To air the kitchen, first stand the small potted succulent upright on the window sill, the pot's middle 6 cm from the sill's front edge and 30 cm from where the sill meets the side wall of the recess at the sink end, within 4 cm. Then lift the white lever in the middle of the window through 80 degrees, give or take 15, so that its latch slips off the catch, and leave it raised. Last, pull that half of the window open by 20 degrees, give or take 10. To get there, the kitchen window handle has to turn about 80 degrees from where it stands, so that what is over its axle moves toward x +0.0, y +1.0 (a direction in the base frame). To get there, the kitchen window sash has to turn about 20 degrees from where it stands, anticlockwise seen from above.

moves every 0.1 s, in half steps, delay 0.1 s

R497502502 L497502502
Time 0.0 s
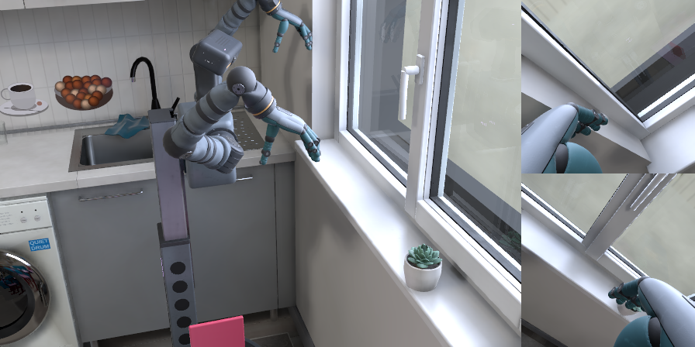C525 R513629564500600500597500522096t515488623i521606624m504606625r487607622l472604602e449625580 L525607742500600500403500478096t515512623i521394624m504394625r487393622l472396602e462605766

R506506495502502499500
R522514486506504498500
R539524472513508497500
R553532464518514497500
R564538458521518494500
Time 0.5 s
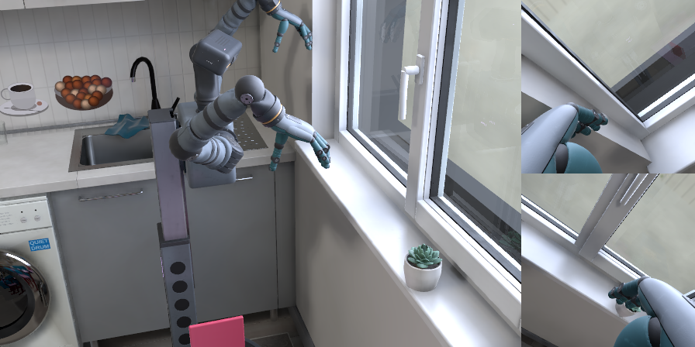C525 R522633558502600509599496516096t515488623i521606624m504606625r487607622l472604602e455626577 L525607742500600500403500478096t515512623i521394624m504394625r487393622l472396602e462605766

R570544453521522491500
R572548452521524491500
R567548453519526492500
R565548457519528492500
R562548459518530491500
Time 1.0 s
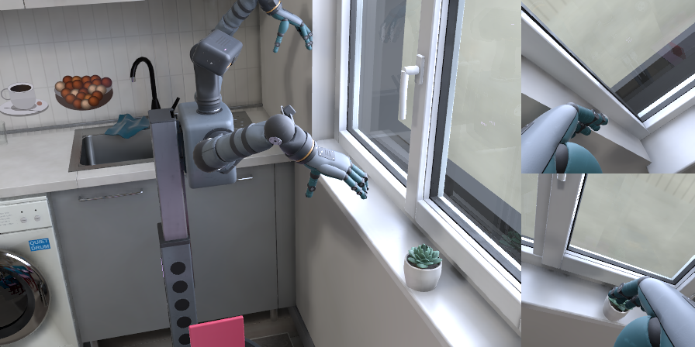C525 R541644547512596527599489494096t515488623i521606624m504606625r487607622l472604602e467631572 L525607742500600500403500478096t515512623i521394624m504394625r487393622l472396602e462605766

R559546462518530491500
R553544464517532489500
R551544468515532491500
R548540470514532492500
R546538474515532493500
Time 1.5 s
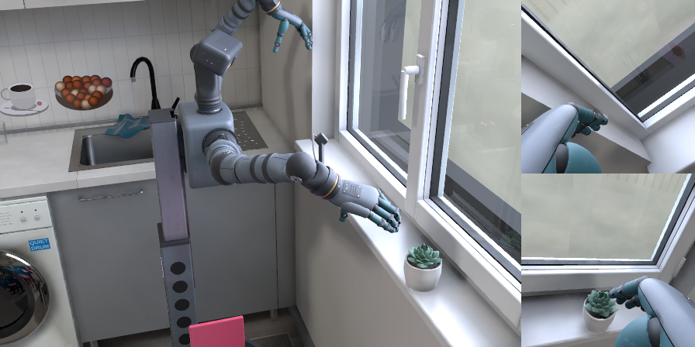C525 R560658535530588537591486460096t515488623i521606624m504606625r487607622l472604602e478640570 L525607742500600500402500478096t515512623i521394624m504394625r487393622l472396602e461605767

R544534478515532493500e521494504
R542530482514532495500e521464514
R539524485512534496500e527448522
R538518491512534496500e538446529
R540514497513534497500e549448538
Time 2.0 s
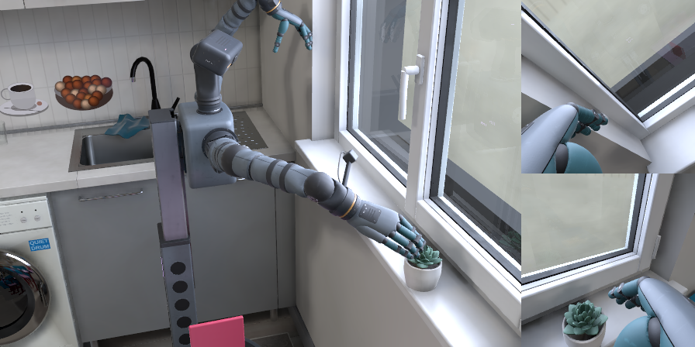C525 R573665530545581537573490433096t515488623i521606624m504606625r487607622l472604602e485632574 L525607742500600500403500478096t515512623i521394624m504394625r487393622l472396602e461606767

R540508502512534499500e562446548
R539504511511534501500e574448559
R535498516510532503500e580460567
R530496520507528502500e582474573
R523496520504522502500e577490570
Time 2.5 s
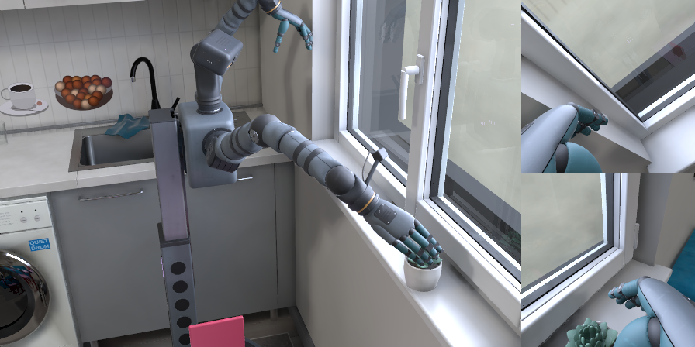C525 R583666531553579530551498414096t515488623i521606624m504606625r487607622l472604602e500621586 L525607742500600500403500478096t515512623i521394624m504394625r487393622l472396602e461605767

R518494517503516500500e567504560
R511494511502510499500e545508538 L494502499
R503496508e518504517
hold
hold
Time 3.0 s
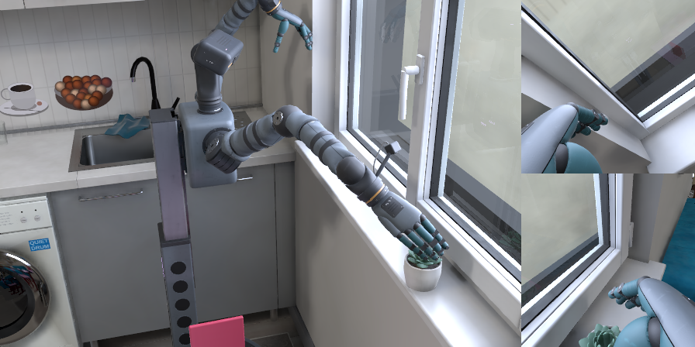C525 R587665533556579526542500409096t515488623i521606624m504606625r487607622l472604602e514621599 L525607742500600500403500478096t515512623i521394624m504394625r487393622l472396602e461605766

hold
hold
hold
R494502505
hold
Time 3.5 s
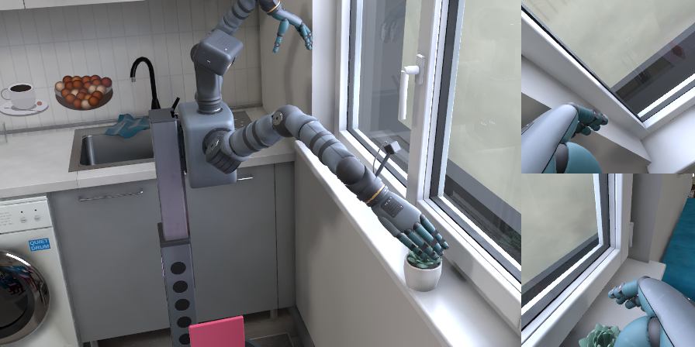C525 R587665533556579526542500409096t515488623i521606624m504606625r487607622l472604602e514620599 L525607742500600500403500478096t515512623i521394624m504394625r487393622l472396602e461605766

R495500504
hold
hold
R496518501
R496538498
R495556496
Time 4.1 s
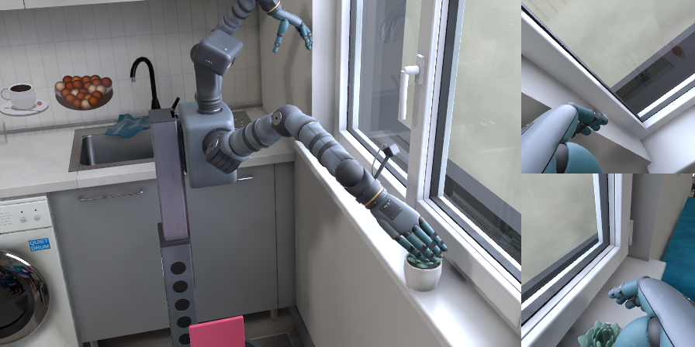C525 R586669533556579526542500409096t515488623i521606624m504606625r487607622l472604602e514621598 L525607742500600500403500478096t515512623i521394624m504394625r487393622l472396602e461605766

R496564498
R496558501
R497546502
R497532502
R497522502
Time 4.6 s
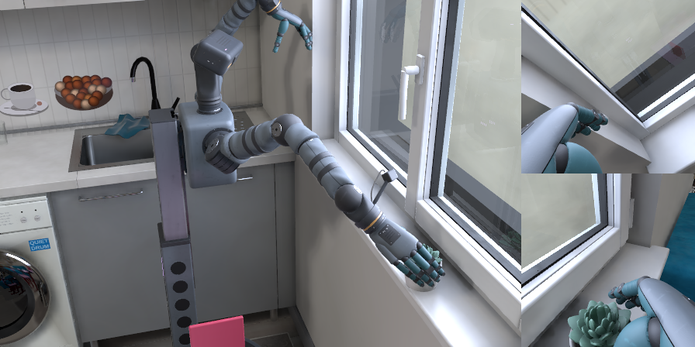C525 R587683533556579526542500409096t515488623i521606624m504606625r487607622l472604602e513625594 L525607742500600500402500478096t515512623i521394624m504394625r487393622l472396602e461605767

R494512502
hold
R497500502502500499500
hold
hold
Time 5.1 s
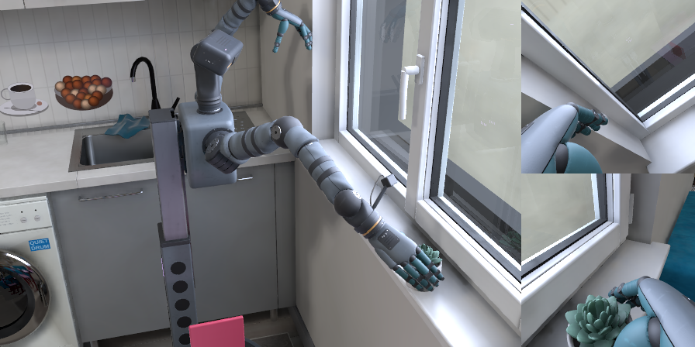C525 R586685533556578526542500409096t515488623i521606624m504606625r487607622l472604602e513626593 L525607742500600500403500478096t515512623i521394624m504394625r487393622l472396602e461605767

Rt500502501i500498501m500497500r500497500l500498501
Rt500505501i500495501m500495500r500495500l500497502
Rt500504501m500495500r500495500
Rt500506501i500494500m500495500r500495500
Rt500506500i500495500m500495500r500495500l500497502
Ri500495500m500495500r500495500l500496502
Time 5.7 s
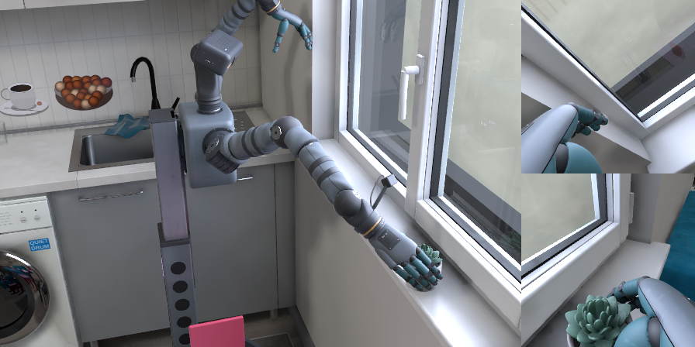C525 R586685533556578526542500409088t515496625i521597625m504599625r488599622l472601604e513626593 L525607742500600500403500478096t515512623i521394624m504394625r487393622l472396602e461605766

Rt500504500i500495500m500495500r500495500
Rt500505500i500495500m500495500r500495500
Rt500506500i500499500m500495500r500495500l500498501
Rt500501500m500495500r500495500
Rm500499500r500495500l501498501
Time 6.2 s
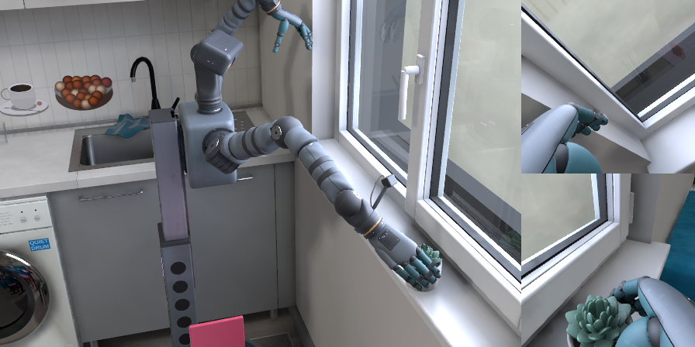C525 R586685533556579526542500409079t515500624i521595625m504593625r488591622l472597606e513626593 L525607742500600500402500478096t515512623i521394624m504394625r487393622l472396602e461605766

Rt500510501i500493501m500498500l501494502
Rt500519501i500489501m500496500l501493502
Rt501526500i500486501m500494500l500495502
R496498505e510500510
R495490514500498500500m500493500
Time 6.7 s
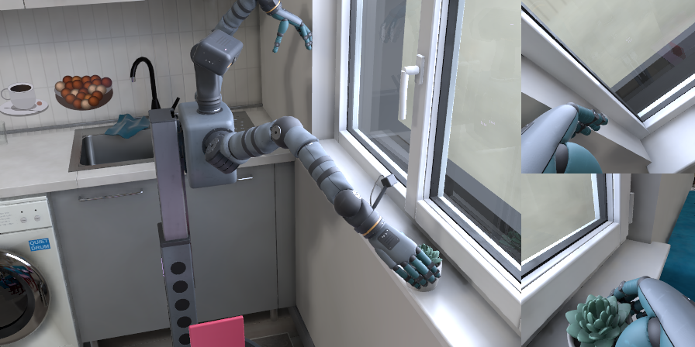C525 R586685533556578526542500409077t515502625i521594625m504593625r488588622l472590609e514626594 L525607742500600500403500478096t515512623i521394624m504394625r487393622l472396602e461605767

R496482528500496500500t501522499
R494474551500492500500
R488470570500490500500e476444528
R483474586499488498500e455438520
R482480598499486498500e440442511
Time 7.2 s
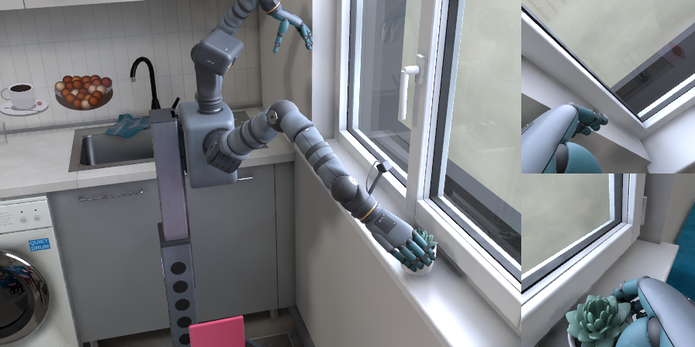C525 R585679548554579530549500413077t514502624i521594625m504593626r488588622l472589609e507613599 L525607742500600500403500478096t515512623i521394624m504394625r487393622l472396602e461605767

R483484602500484500500t503522499e439452507
R483488602500484500500e439464499
R483492602500484500500e441474495
R483494599502484499500e452480497
R484494578503488500500e470486503
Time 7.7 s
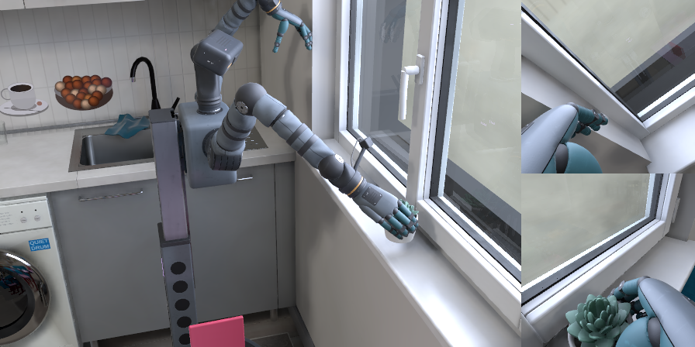C525 R581676576549579537561500421077t515502624i521594625m504593626r488588622l472589609e489604597 L525607742500600500402500478096t515512623i521394624m504394625r487393622l472396602e461605766

R487498555501492502500e483490508
R490500546500494500500e490492510
R490498546502494499500e491492507
R489498557502490499500e485494504
R483498579500488500500e477500493
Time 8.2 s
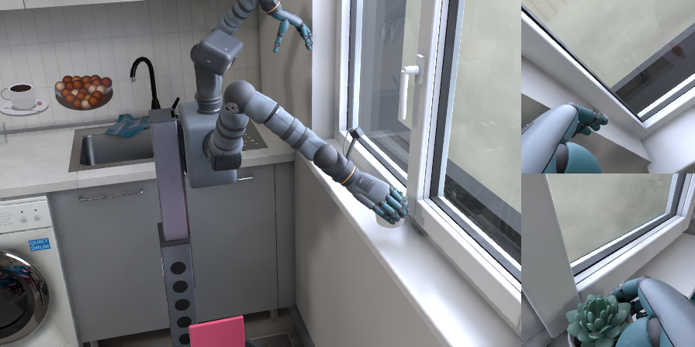C525 R578675591546578541566500425076t515502624i521594625m504593626r488588622l472589609e484603596 L525607742500600500403500478096t515512623i521394624m504394625r487393622l472396602e461605766

R479498597500486500500e474512477
R478500603500484500500e481524466
R478504603500484500500e496534462
R478506606501484502500t504522500i499485501e510538464
R478504603500484500500
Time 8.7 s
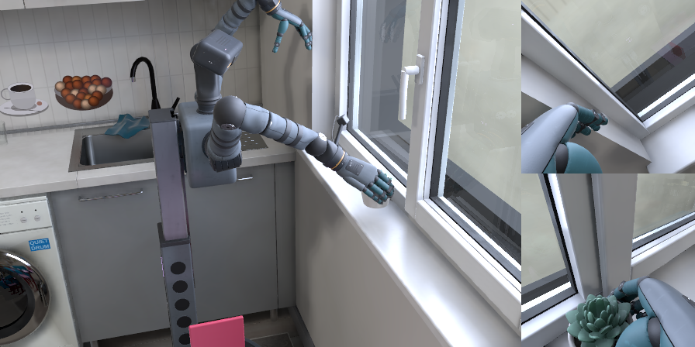C525 R573675619540579547576500435077t515502624i521594625m504593626r488588622l472589609e480612585 L525607742500600500403500478096t515512623i521394624m504394625r487393622l472396602e461605766

R478504603500484500500
R477506604502484499500
R475508605502484499500t501522499
R476508602500484500500e555498525
R477508601500484500500e561504526
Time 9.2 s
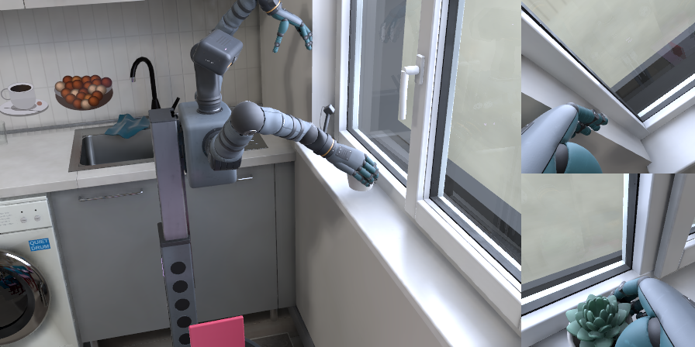C525 R567677648533579552585500447076t516502625i520594625m504593626r488588622l472589609e492614588 L525607742500600500403500478096t515512623i521394624m504394625r487393622l472396602e461605766

R474508601502484499500e565510531
R473510599502486499500e568512538
R472512595503486500500e566514543
R473514582503486500500e556516543
R476512564502488499500e544516537
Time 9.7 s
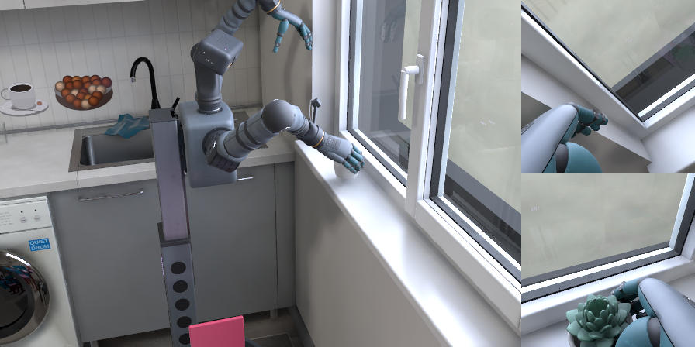C525 R561680674525579556591500458076t516502625i520594625m504593626r488588622l472589609e511617598 L525607742500600500403500478096t515512623i521394624m504394625r487393622l472396602e461605766

R483510546502492499500e535516526
R488506527502494499500t500522499e521514514
R493502511e506506505
R496500501e500504500
hold
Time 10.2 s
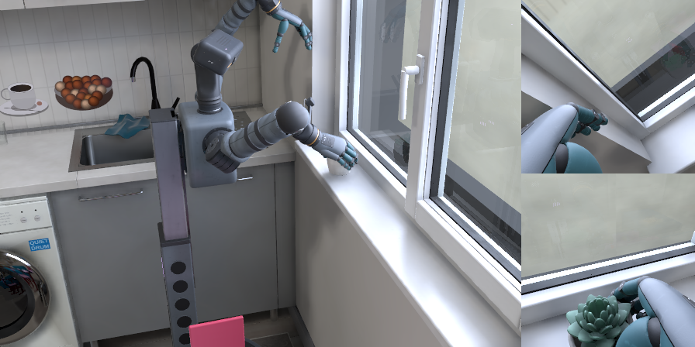C525 R558682681523578557593500462076t514502624i520594626m504593626r488588622l472589609e516620602 L525607742500600500403500478096t515512623i521394624m504394625r487393622l472396602e461605766

hold
hold
hold
R499502496t503522499
hold
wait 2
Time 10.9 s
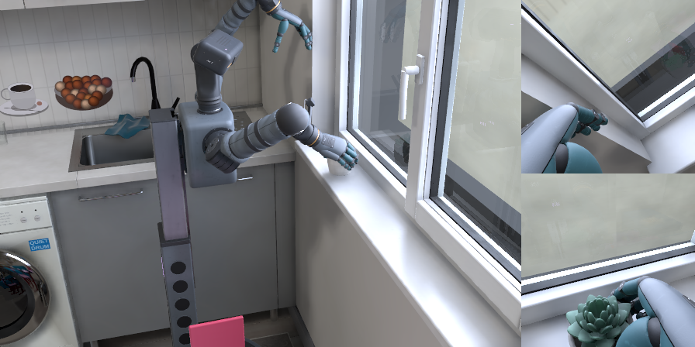C525 R559682681523578558593500462076t515502624i520594626m504593626r488588622l472589609e516621601 L525607742500600500403500478096t515512623i521394624m504394625r487393622l472396602e461605766

R497506500
R497512500e507510502
R497514500e510516500
R499512498e509518498
R498506497
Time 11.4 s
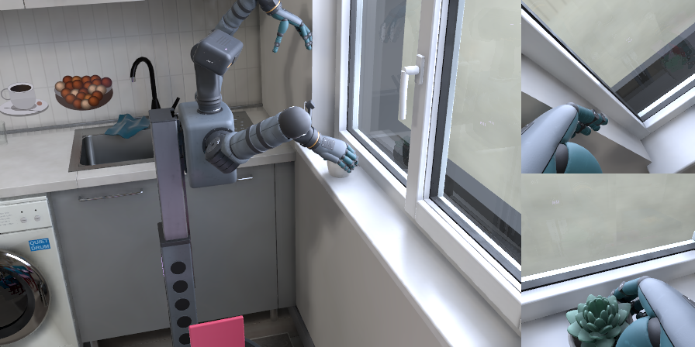C525 R559684681523578557593500462076t515502624i520594626m504593626r488588622l472589609e518624601 L525607742500600500403500478096t515512623i521394624m504394625r487393622l472396602e461605766

hold
hold
hold
R498502501t502517500i500489500m500494499
Rt501506500i500496500m500498500
Rt500499500i500501500m500501500r500501500
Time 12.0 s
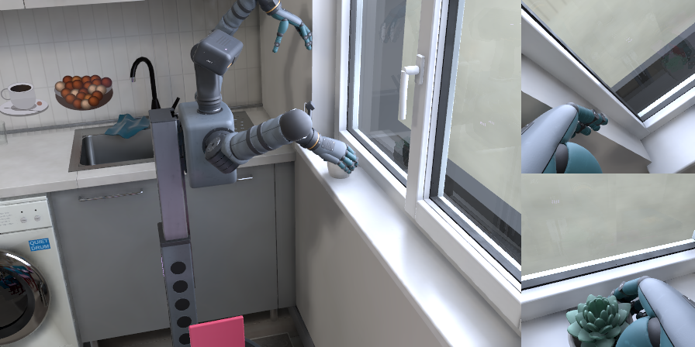C525 R559685681523578558593500462077t515502624i520594625m504593625r488588622l472589609e519624601 L525607742500600500403500478096t515512623i521394624m504394625r487393622l472396602e461605766

Rt500499500i500501500m500501500r500502500l500501499
Rt500499500i500502500m500502500r500503500l500502499
Rt500498500i500502500m500503500r500503500l500504499
Rt500493500i500506500m500506500r500507500l499509497
Rt501489499m500510500r500514500l499514494
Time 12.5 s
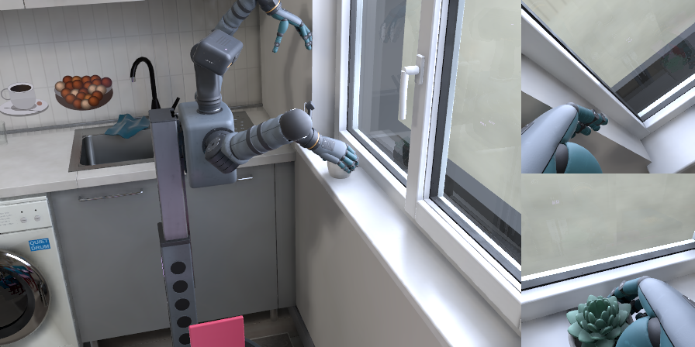C525 R559684681523578558593500462086t514497624i520599625m503597626r488592622l473591608e519624601 L525607742500600500403500478096t515512623i521394624m504394625r487393622l472396602e461605766

Rt501490499m500509500r500511500
Ri501504499r500507500l500509495
Rr500505500
hold
Ri500501500r500502500
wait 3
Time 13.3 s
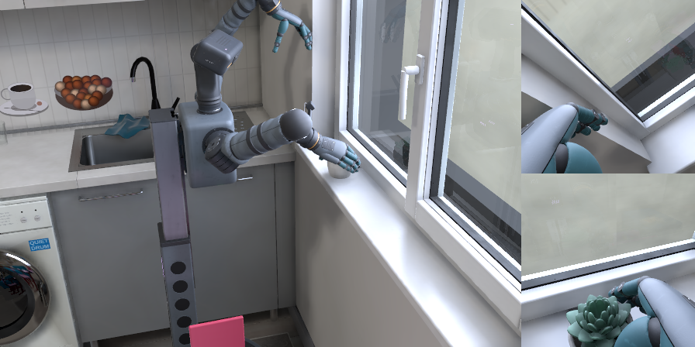C525 R559684681523578558593500462096t516487623i521606624m503606626r487607622l473602604e519624601 L525607742500600500403500478096t515512623i521394624m504394625r487393622l472396602e461605766

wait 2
R496500498
R496486498
R498468497
R498446497
R496430495
R496434495
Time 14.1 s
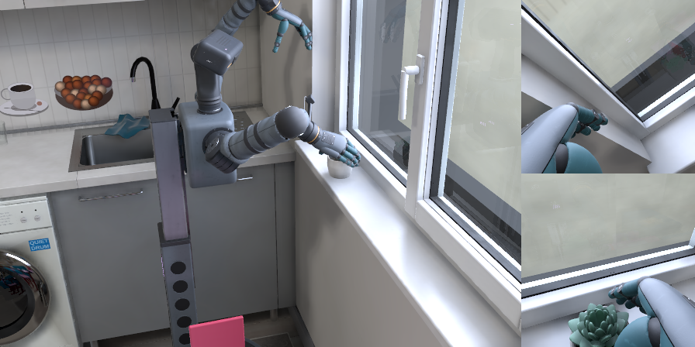C525 R558675680523578558593500462096t515487623i521606624m503606626r487607622l473602604e513620598 L525607742500600500402500478096t515512623i521394624m504394625r487393622l472396602e461605766

R496448498
R497472500
hold
hold
hold
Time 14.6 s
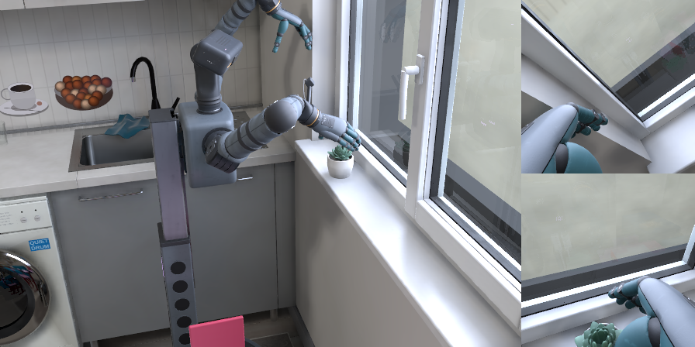C525 R558666680523578558593500463096t515487623i521606624m503606626r487607622l473602604e510617597 L525607742500600500403500478096t515512623i521394624m504394625r487393622l472396602e461605766

R504492482502504499500t500508502i500498501m501497500r500497500l499497502
R509482463505508496500t500513502i500492501m501492500r500491500l499492504
R513472445508512494500t499516501i500489501m500489500r500489500l500489505e476526456
R514466431509516495500t499512500i500487500m500489500r500489500l500490504e471536446
R516460419511518494500t500510500i500489500m500488500r500489500l500495502
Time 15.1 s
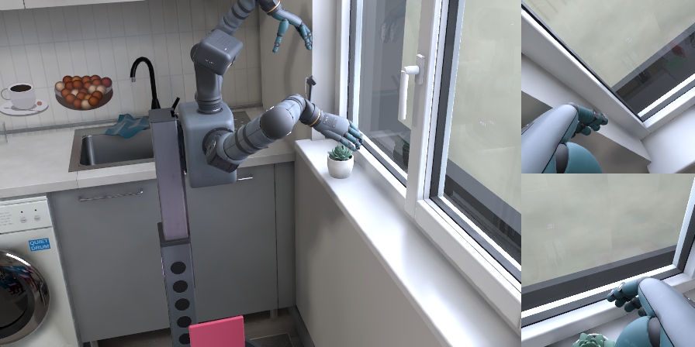C525 R561660671530575559590499456080t515502625i521596626m504597625r488597622l472593608e504623587 L525607742500600500402500478096t515512623i521394624m504394625r487393622l472396602e461605766

R517458414513518490500t500505500i500495500m500489500r500489500l500496501
R514458408513518490500t500503500i500495500m500495500r500496500
R512458407513520490500i500499500m500501500r500497500
R509460407513520490500t500506500i500497500m500501500
R506460407514520489500t500501500i500498500m500498500
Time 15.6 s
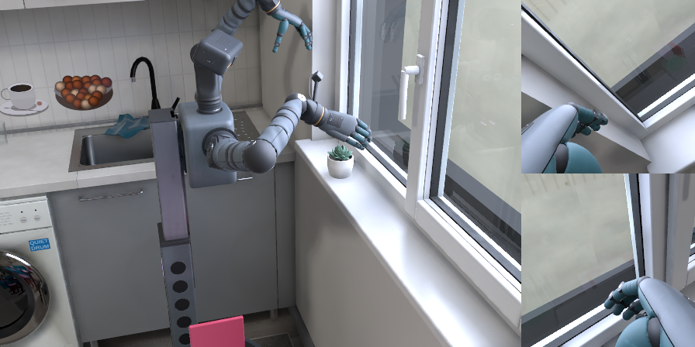C525 R566648646546564561580499440063t515509625i521586625m504587626r488586622l472587610e493640573 L525607742500600500402500478096t515512623i521394624m504394625r487393622l472396602e461605766

R503460406513518487500t500503500i500497500
R502460408511518489500t500498500i500499500
R502462408513520487500
R499460407513520487500
R497458408513518487500
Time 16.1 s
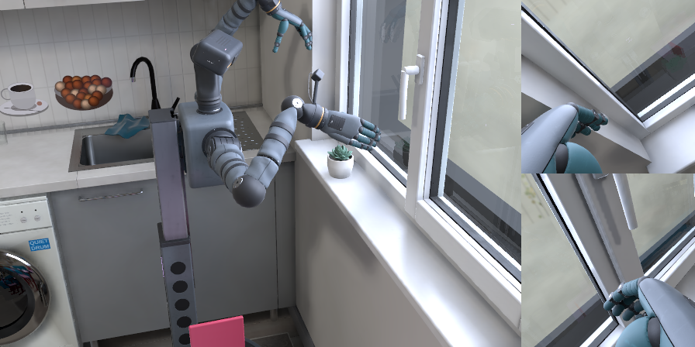C525 R568636619563550559568499427059t515510625i521584625m504585626r488585622l472587610e488659569 L525607742500600500402500478096t515512623i521394624m504394625r487393622l472396602e461605766

R499456410513518485500
R501452413513518485500
R505448418512516486500
R506450432509514485500
R507454447507512487500
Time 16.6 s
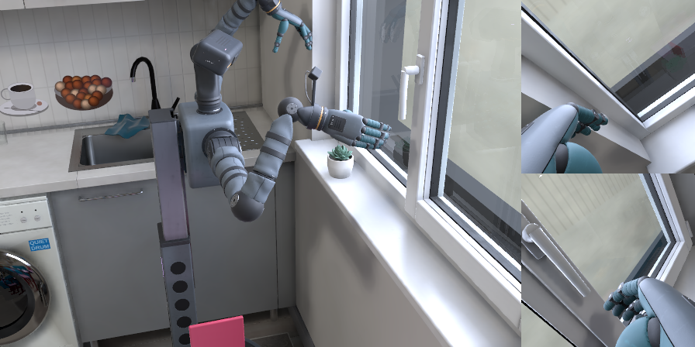C525 R570622594578534553556501417060t515510625i521584625m504585626r488585622l472587610e487663569 L525607742500600500402500478096t515512623i521394624m504394625r487393622l472396602e461605766

R506462462507508489500
R504472476505506491500
R500486490
hold
R497500502
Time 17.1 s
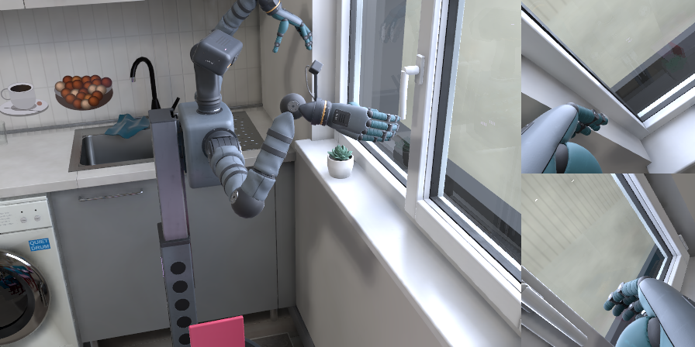C525 R572614586583526550551500414060t515510625i521584625m504585626r488585622l472587610e488661569 L525607742500600500403500478096t515512623i521394624m504394625r487393622l472396602e461605766

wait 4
R495500504
hold
R495500504
hold
hold
R509502511t500504500i500494500m500494500r500495500l500496500
R523502520t500510500i500489500m500489500r500489500l500490500
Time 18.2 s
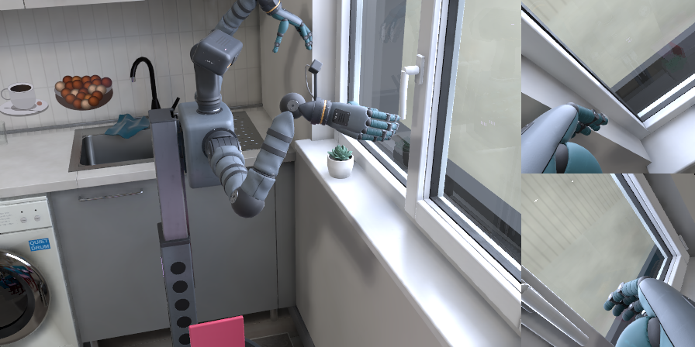C525 R572614586583526550551500414060t515510625i521584625m504585626r488585622l472587610e488661569 L525607742500600500403500478096t515512623i521394624m504394625r487393622l472396602e461605766

R534500524t500511500i500488500m500488500r500488500l500490499
R536500527t500510500i500495500m500494500r500493500l500491499
R532502525t500503500i500495500m500495500r500494500l500497500
R525502519t500503500l500497500
R515500513t500503499i500496499m500497499
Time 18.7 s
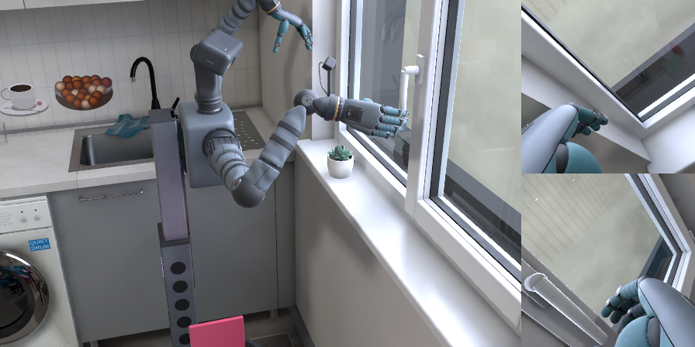C525 R582614593583526550551500414035t515522625i521571626m504572626r488572622l472574609e488652570 L525607742500600500403500478096t515512623i521394624m504394625r487393622l472396602e461605766

R509498511t500502500i500499500m500499500
Rt500501500
R498502504
hold
hold
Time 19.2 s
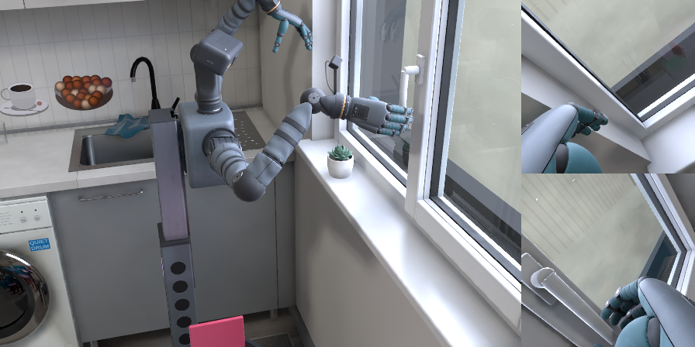C525 R584614594583526550551500414031t515524625i521570626m504570626r488570622l472573609e489650570 L525607742500600500403500478096t515512623i521394624m504394625r487393622l472396602e461605766

Rt500503500i500497500m500497500r500496500l500497500
Rt500505500i500495500m500494500r500494500l500495500
Rt500505500i500494500r500494500l500495500
Rt500505500i500494500m500494500r500494500l500495500
Rt500505500i500494500m500494500r500494500l500495500
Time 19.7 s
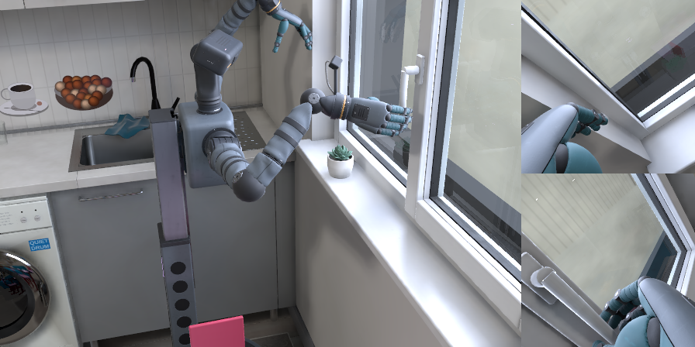C525 R584614594583526550551500414020t515529625i521563626m504564626r488563622l472567609e489650570 L525607742500600500403500478096t515512623i521394624m504394625r487393622l472396602e461605766

Rt500505500i500494500m500494500r500494500l500495500
Rt500505500i500498500m500500499r500494500l500495500
Rt500501500i500498500m500498499r500494500l500494500
Rt501512496i500493497m500495498l500494500
Rt502523491i499486495m500491497r500495498
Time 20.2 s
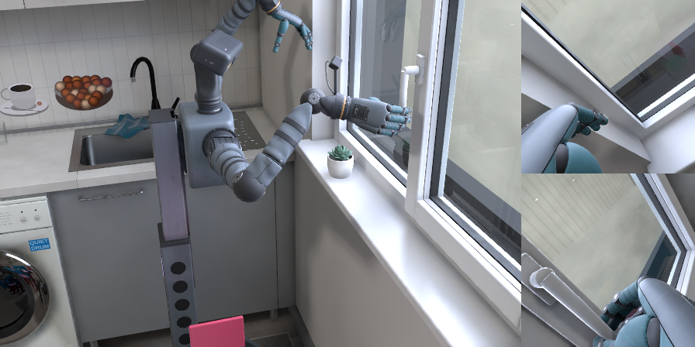C525 R584614594583526550551500414013t515533625i521560626m504562626r487556623l472558609e489650570 L525607742500600500402500478096t515512623i521394624m504394625r487393622l472396602e461605766

R497500502497500500500t503530486i499482492m500489495r501494497
R498498491492500499500i499483493
R500496477486500495500t503529487i499483493m501489496l500499500
R501494462481502495500m501491497
R504490449477502493500t503532486i499486495m501494498r500499500
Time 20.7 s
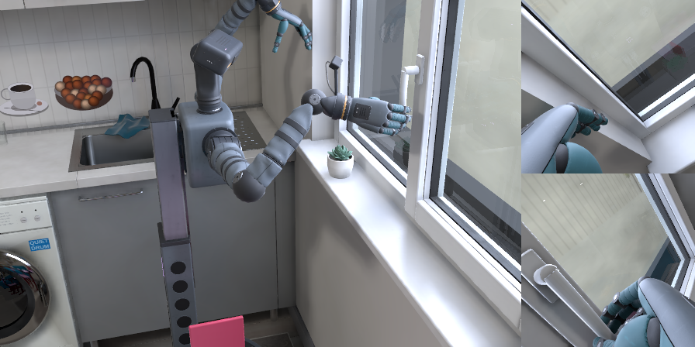C525 R585613593583530548553490415011t515530625i521555624m504555624r488551620l472556609e489652570 L524608743500600500403500478096t515512623i521394624m504394625r487393622l472396602e461605766

R505488435473504491500i499487494m500495497r500499500
R505486428470506490500
R503482435467504490500m500498499r500498499
R500480444467504490500
R498478451469504489500i500491496
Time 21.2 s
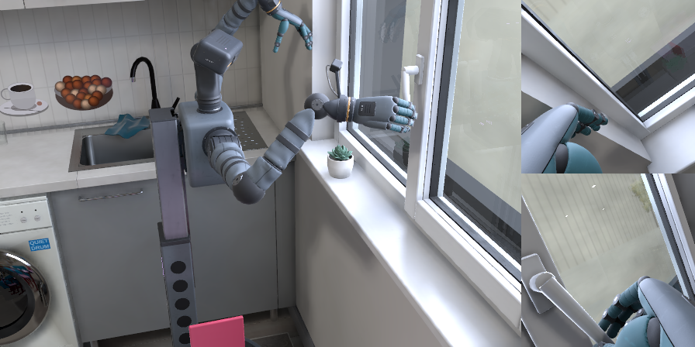C525 R587610583585537538551462423012t514525626i520551623m504552622r488550620l472555609e489653570 L525608742500600500402500478096t515512623i521394624m504394625r487393622l472396602e462605766

R496474455469504489500
R495470458467504490500
R495468461466502489500 L495502496
R495466464467502487500
R493462465467502487500
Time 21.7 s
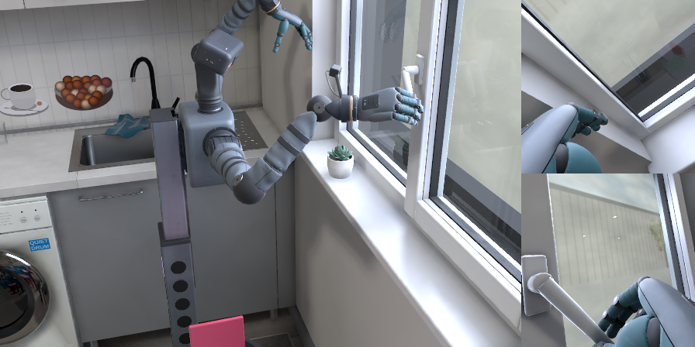C525 R588606577588541525547436439012t515525626i520551623m504551622r488549620l472555609e488653570 L525608743500600500402500478096t515512623i521394624m504394625r487393622l472396602e461605766

R493460468466502489500
R491458472466502489500
R490456475467502487500t504540484 L496502495
R490454477466502486500e506476505
R488452481466502486500
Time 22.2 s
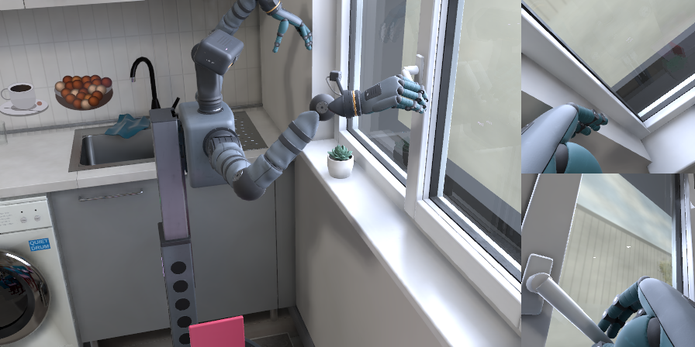C525 R589599572591541512542417463012t516525626i520551623m504551622r488549620l472555609e489650570 L525608742500600500403500478096t515512623i521394624m504394625r487393622l472396602e461605766

R489452486467500487500
R487454487470500488500
R487458493475500487500
R486462495481500489500
R485466497485500491500
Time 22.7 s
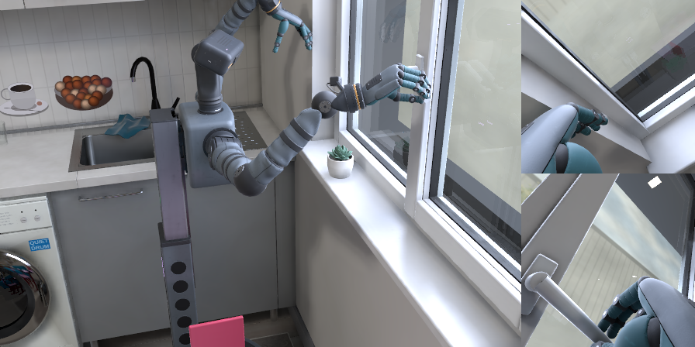C525 R590593570593538503538409485011t517524626i520551623m504551622r488549620l472555609e489646571 L525607742500600500403500478096t515512623i521394624m504394625r487393622l472396602e461605766

R485470497
hold
hold
hold
R479478499t501537486i500494497m500501500
R472482496499498493500t500534488i500495498m500502501r500501501
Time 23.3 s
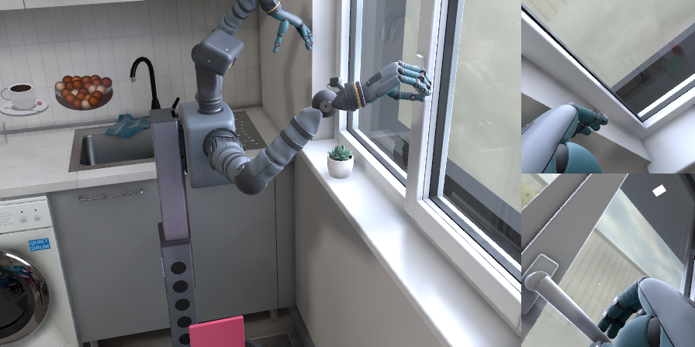C525 R590592570593537502537408488011t518525626i520551623m504551622r488549620l472555609e489646571 L525608742500600500403500478096t515512623i521394624m504394625r487393622l472396602e461605766

R461486492499496493500t500532490i500496499 L494502502
R450492488499494496500t500530491
R441496485500492497500t500528491r500501500
R437500481500490497500t500525492i500493497
R435498475500488497500t500522493i500491496
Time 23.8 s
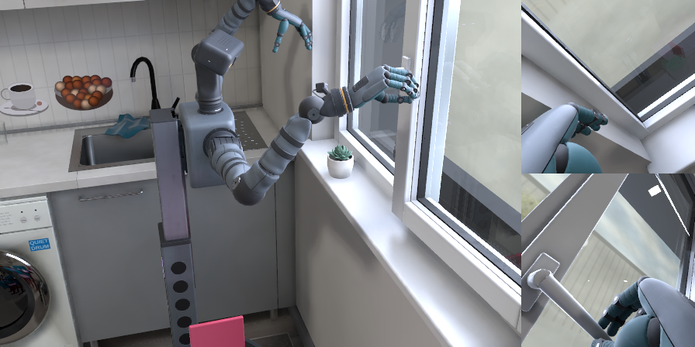C525 R579593566593535508536407491011t517530625i520556625m504555624r488551621l472555609e488655569 L525607742500600500402500478096t515512623i521394624m504394625r487393622l472396602e461605767

R434496470499488498500t501520494i500489495m500497499
R434496467500488500500t501519494
R436496466500486500500
R441494467500488500500
R450496471500490500500t501519494
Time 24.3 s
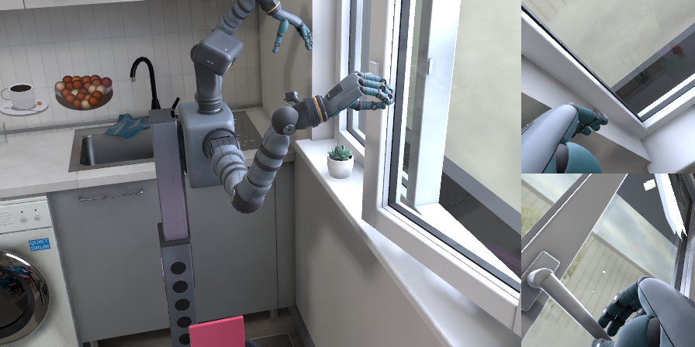C525 R563593557592535519537407495011t517529625i521556625m504554624r488551621l472555609e487657569 L525607742500600500403500478096t515512623i521394624m504394625r487393622l472396602e461605767

R460496478499492498500m500499499
R471496485499494498500
R479496493
R485496497500498500500
hold
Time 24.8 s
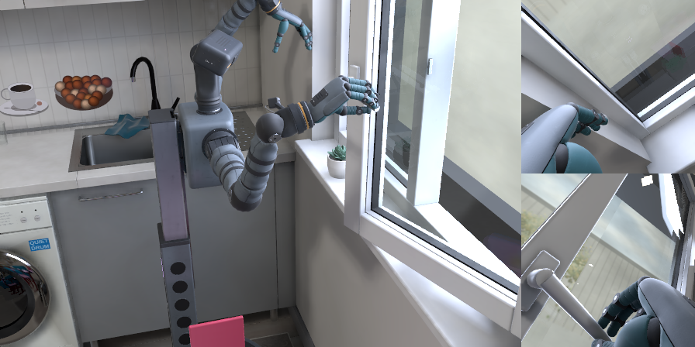C525 R556593552591535523537407497011t516529625i521555624m504554623r488551621l472555609e486656569 L525608742500600500403500478096t515512623i521394624m504394625r487393622l472396602e461606767

hold
Rt503520494
hold
R494498505t502515496i500492497
R494500505t500505499i500497499
Rt500499500i500501500m500501500l500501500
R495502504t500499500i500501500m500502500r500502500l500502500
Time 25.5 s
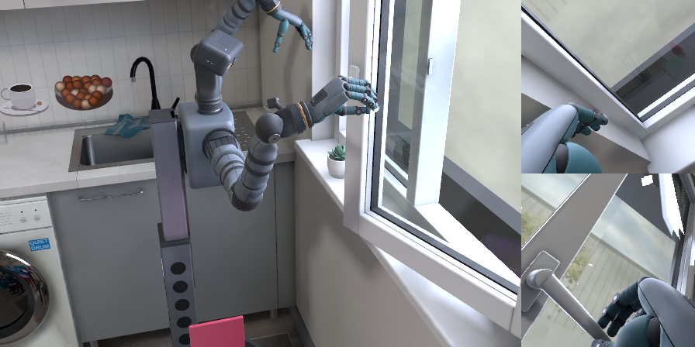C525 R556593552591534523536407497012t516528625i521555624m504553623r488551621l472555609e486656569 L525607742500600500402500478096t515512623i521394624m504394625r487393622l472396602e461606767

R497506502t500499499i500502500m500503500r500503500l500503500
R498508501t500498499i500503500m500503500r500504500l500503500
R498508501t500496499i500507500m500507501r500508500l500507500
R498508501t500493500i500513501m500513502r500513501l500512500
Rt499490500i500517501m500514502r500517501l500518500
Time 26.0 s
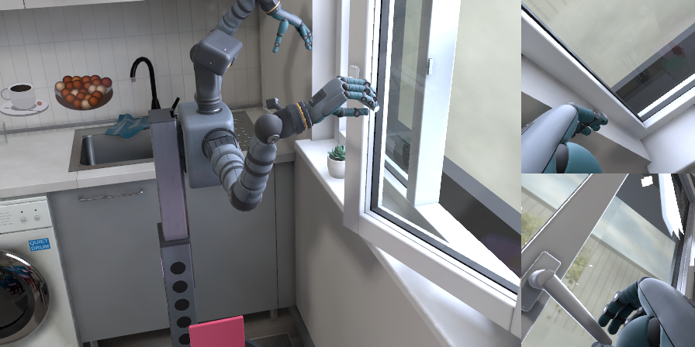C525 R555594552591535523536407497022t516524624i521561624m504560623r488558620l472562609e487657569 L525607742500600500403500478096t515512623i521394624m504394625r487393622l472396602e461605766

R497504502t499487500i500519501m500516502r500518501l499518501
R494504502t499485500i500518500m500519501r500521500l499520500
R484502499t500483500i500518500m500520501r500516501l501518497
R471498495t500483500i500515500m500521500r500522500l501516495
R452496487t500483498i500517499m500520499r500520500l502510496
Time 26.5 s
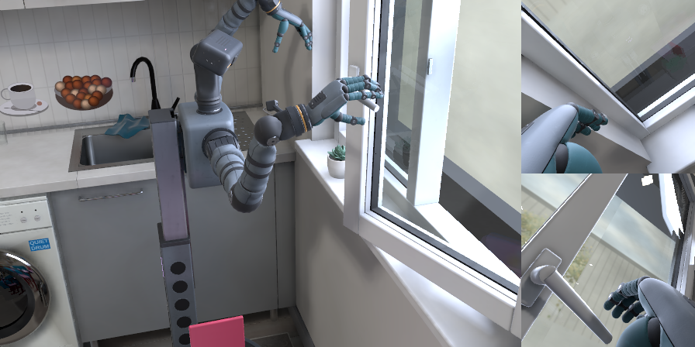C525 R554594551591535523536407497071t515503625i521590626m504588626r488587622l472592608e486657569 L525608742500600500403500478096t515512623i521394624m504394625r487393622l472396602e461605766

R437494483t500488498i500512498m500515499r500513499l500512494
R430494481i500508498r500508499
R431496480i500503499
R442496484r500503500
R454496490
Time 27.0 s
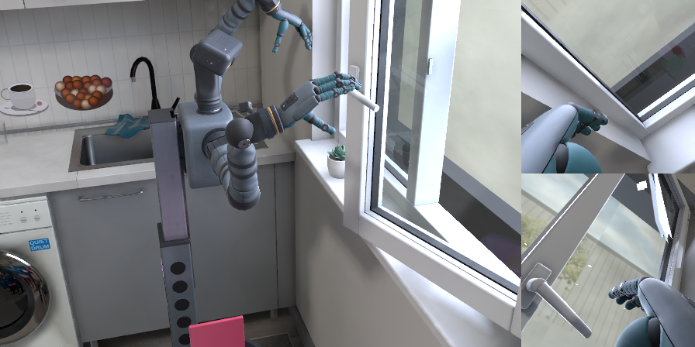C525 R537593546591534523536407497096t515488623i521606624m504606625r488606621l472605602e485654569 L525607742500600500402500478096t515512623i521394624m504394625r487393622l472396602e461605766

R474498495
hold
hold
hold
hold
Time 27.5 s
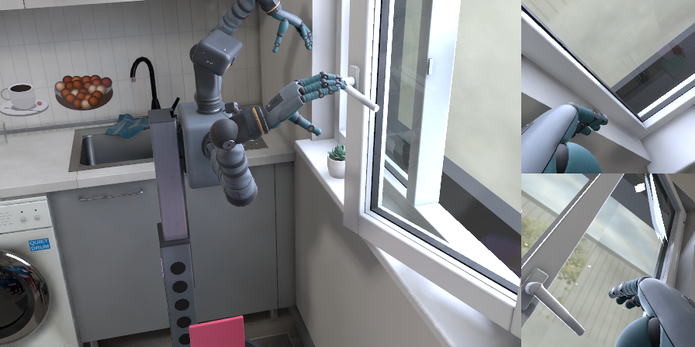C525 R533592544591535523536407497096t515488623i521606624m504606625r488607622l472605602e484652569 L525607742500600500403500478096t515512623i521394624m504394625r487393622l472396602e461605766

hold
hold
hold
hold
hold
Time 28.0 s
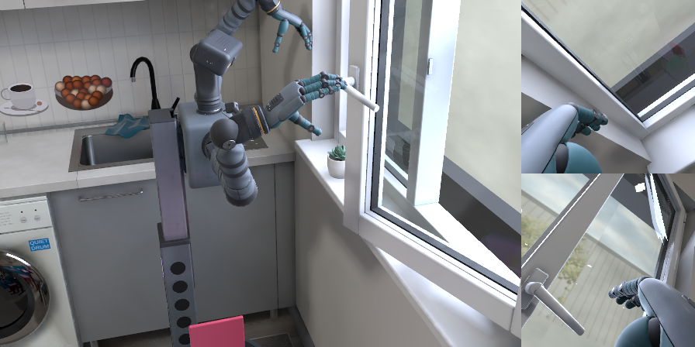C525 R533592544591535523536407497096t515488623i521606624m504606625r488607622l472605602e484652569 L525607742500600500402500478096t515512623i521394624m504394625r487393622l472396602e461605766

hold
hold
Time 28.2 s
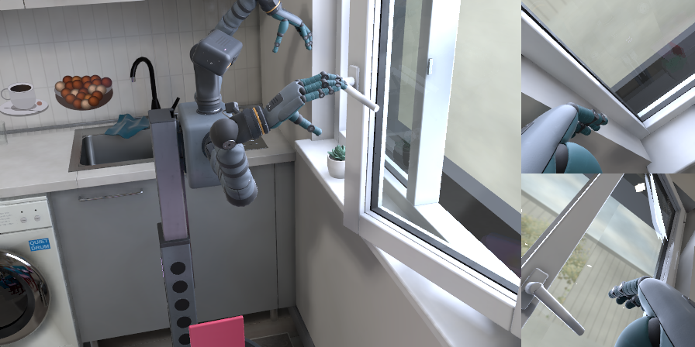C525 R533592544591535523536407497096t515488623i521606624m504606625r488607622l472605602e484652569 L525607742500600500402500478096t515512623i521394624m504394625r487393622l472396602e461605766

hold
hold
hold
hold
hold
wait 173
done
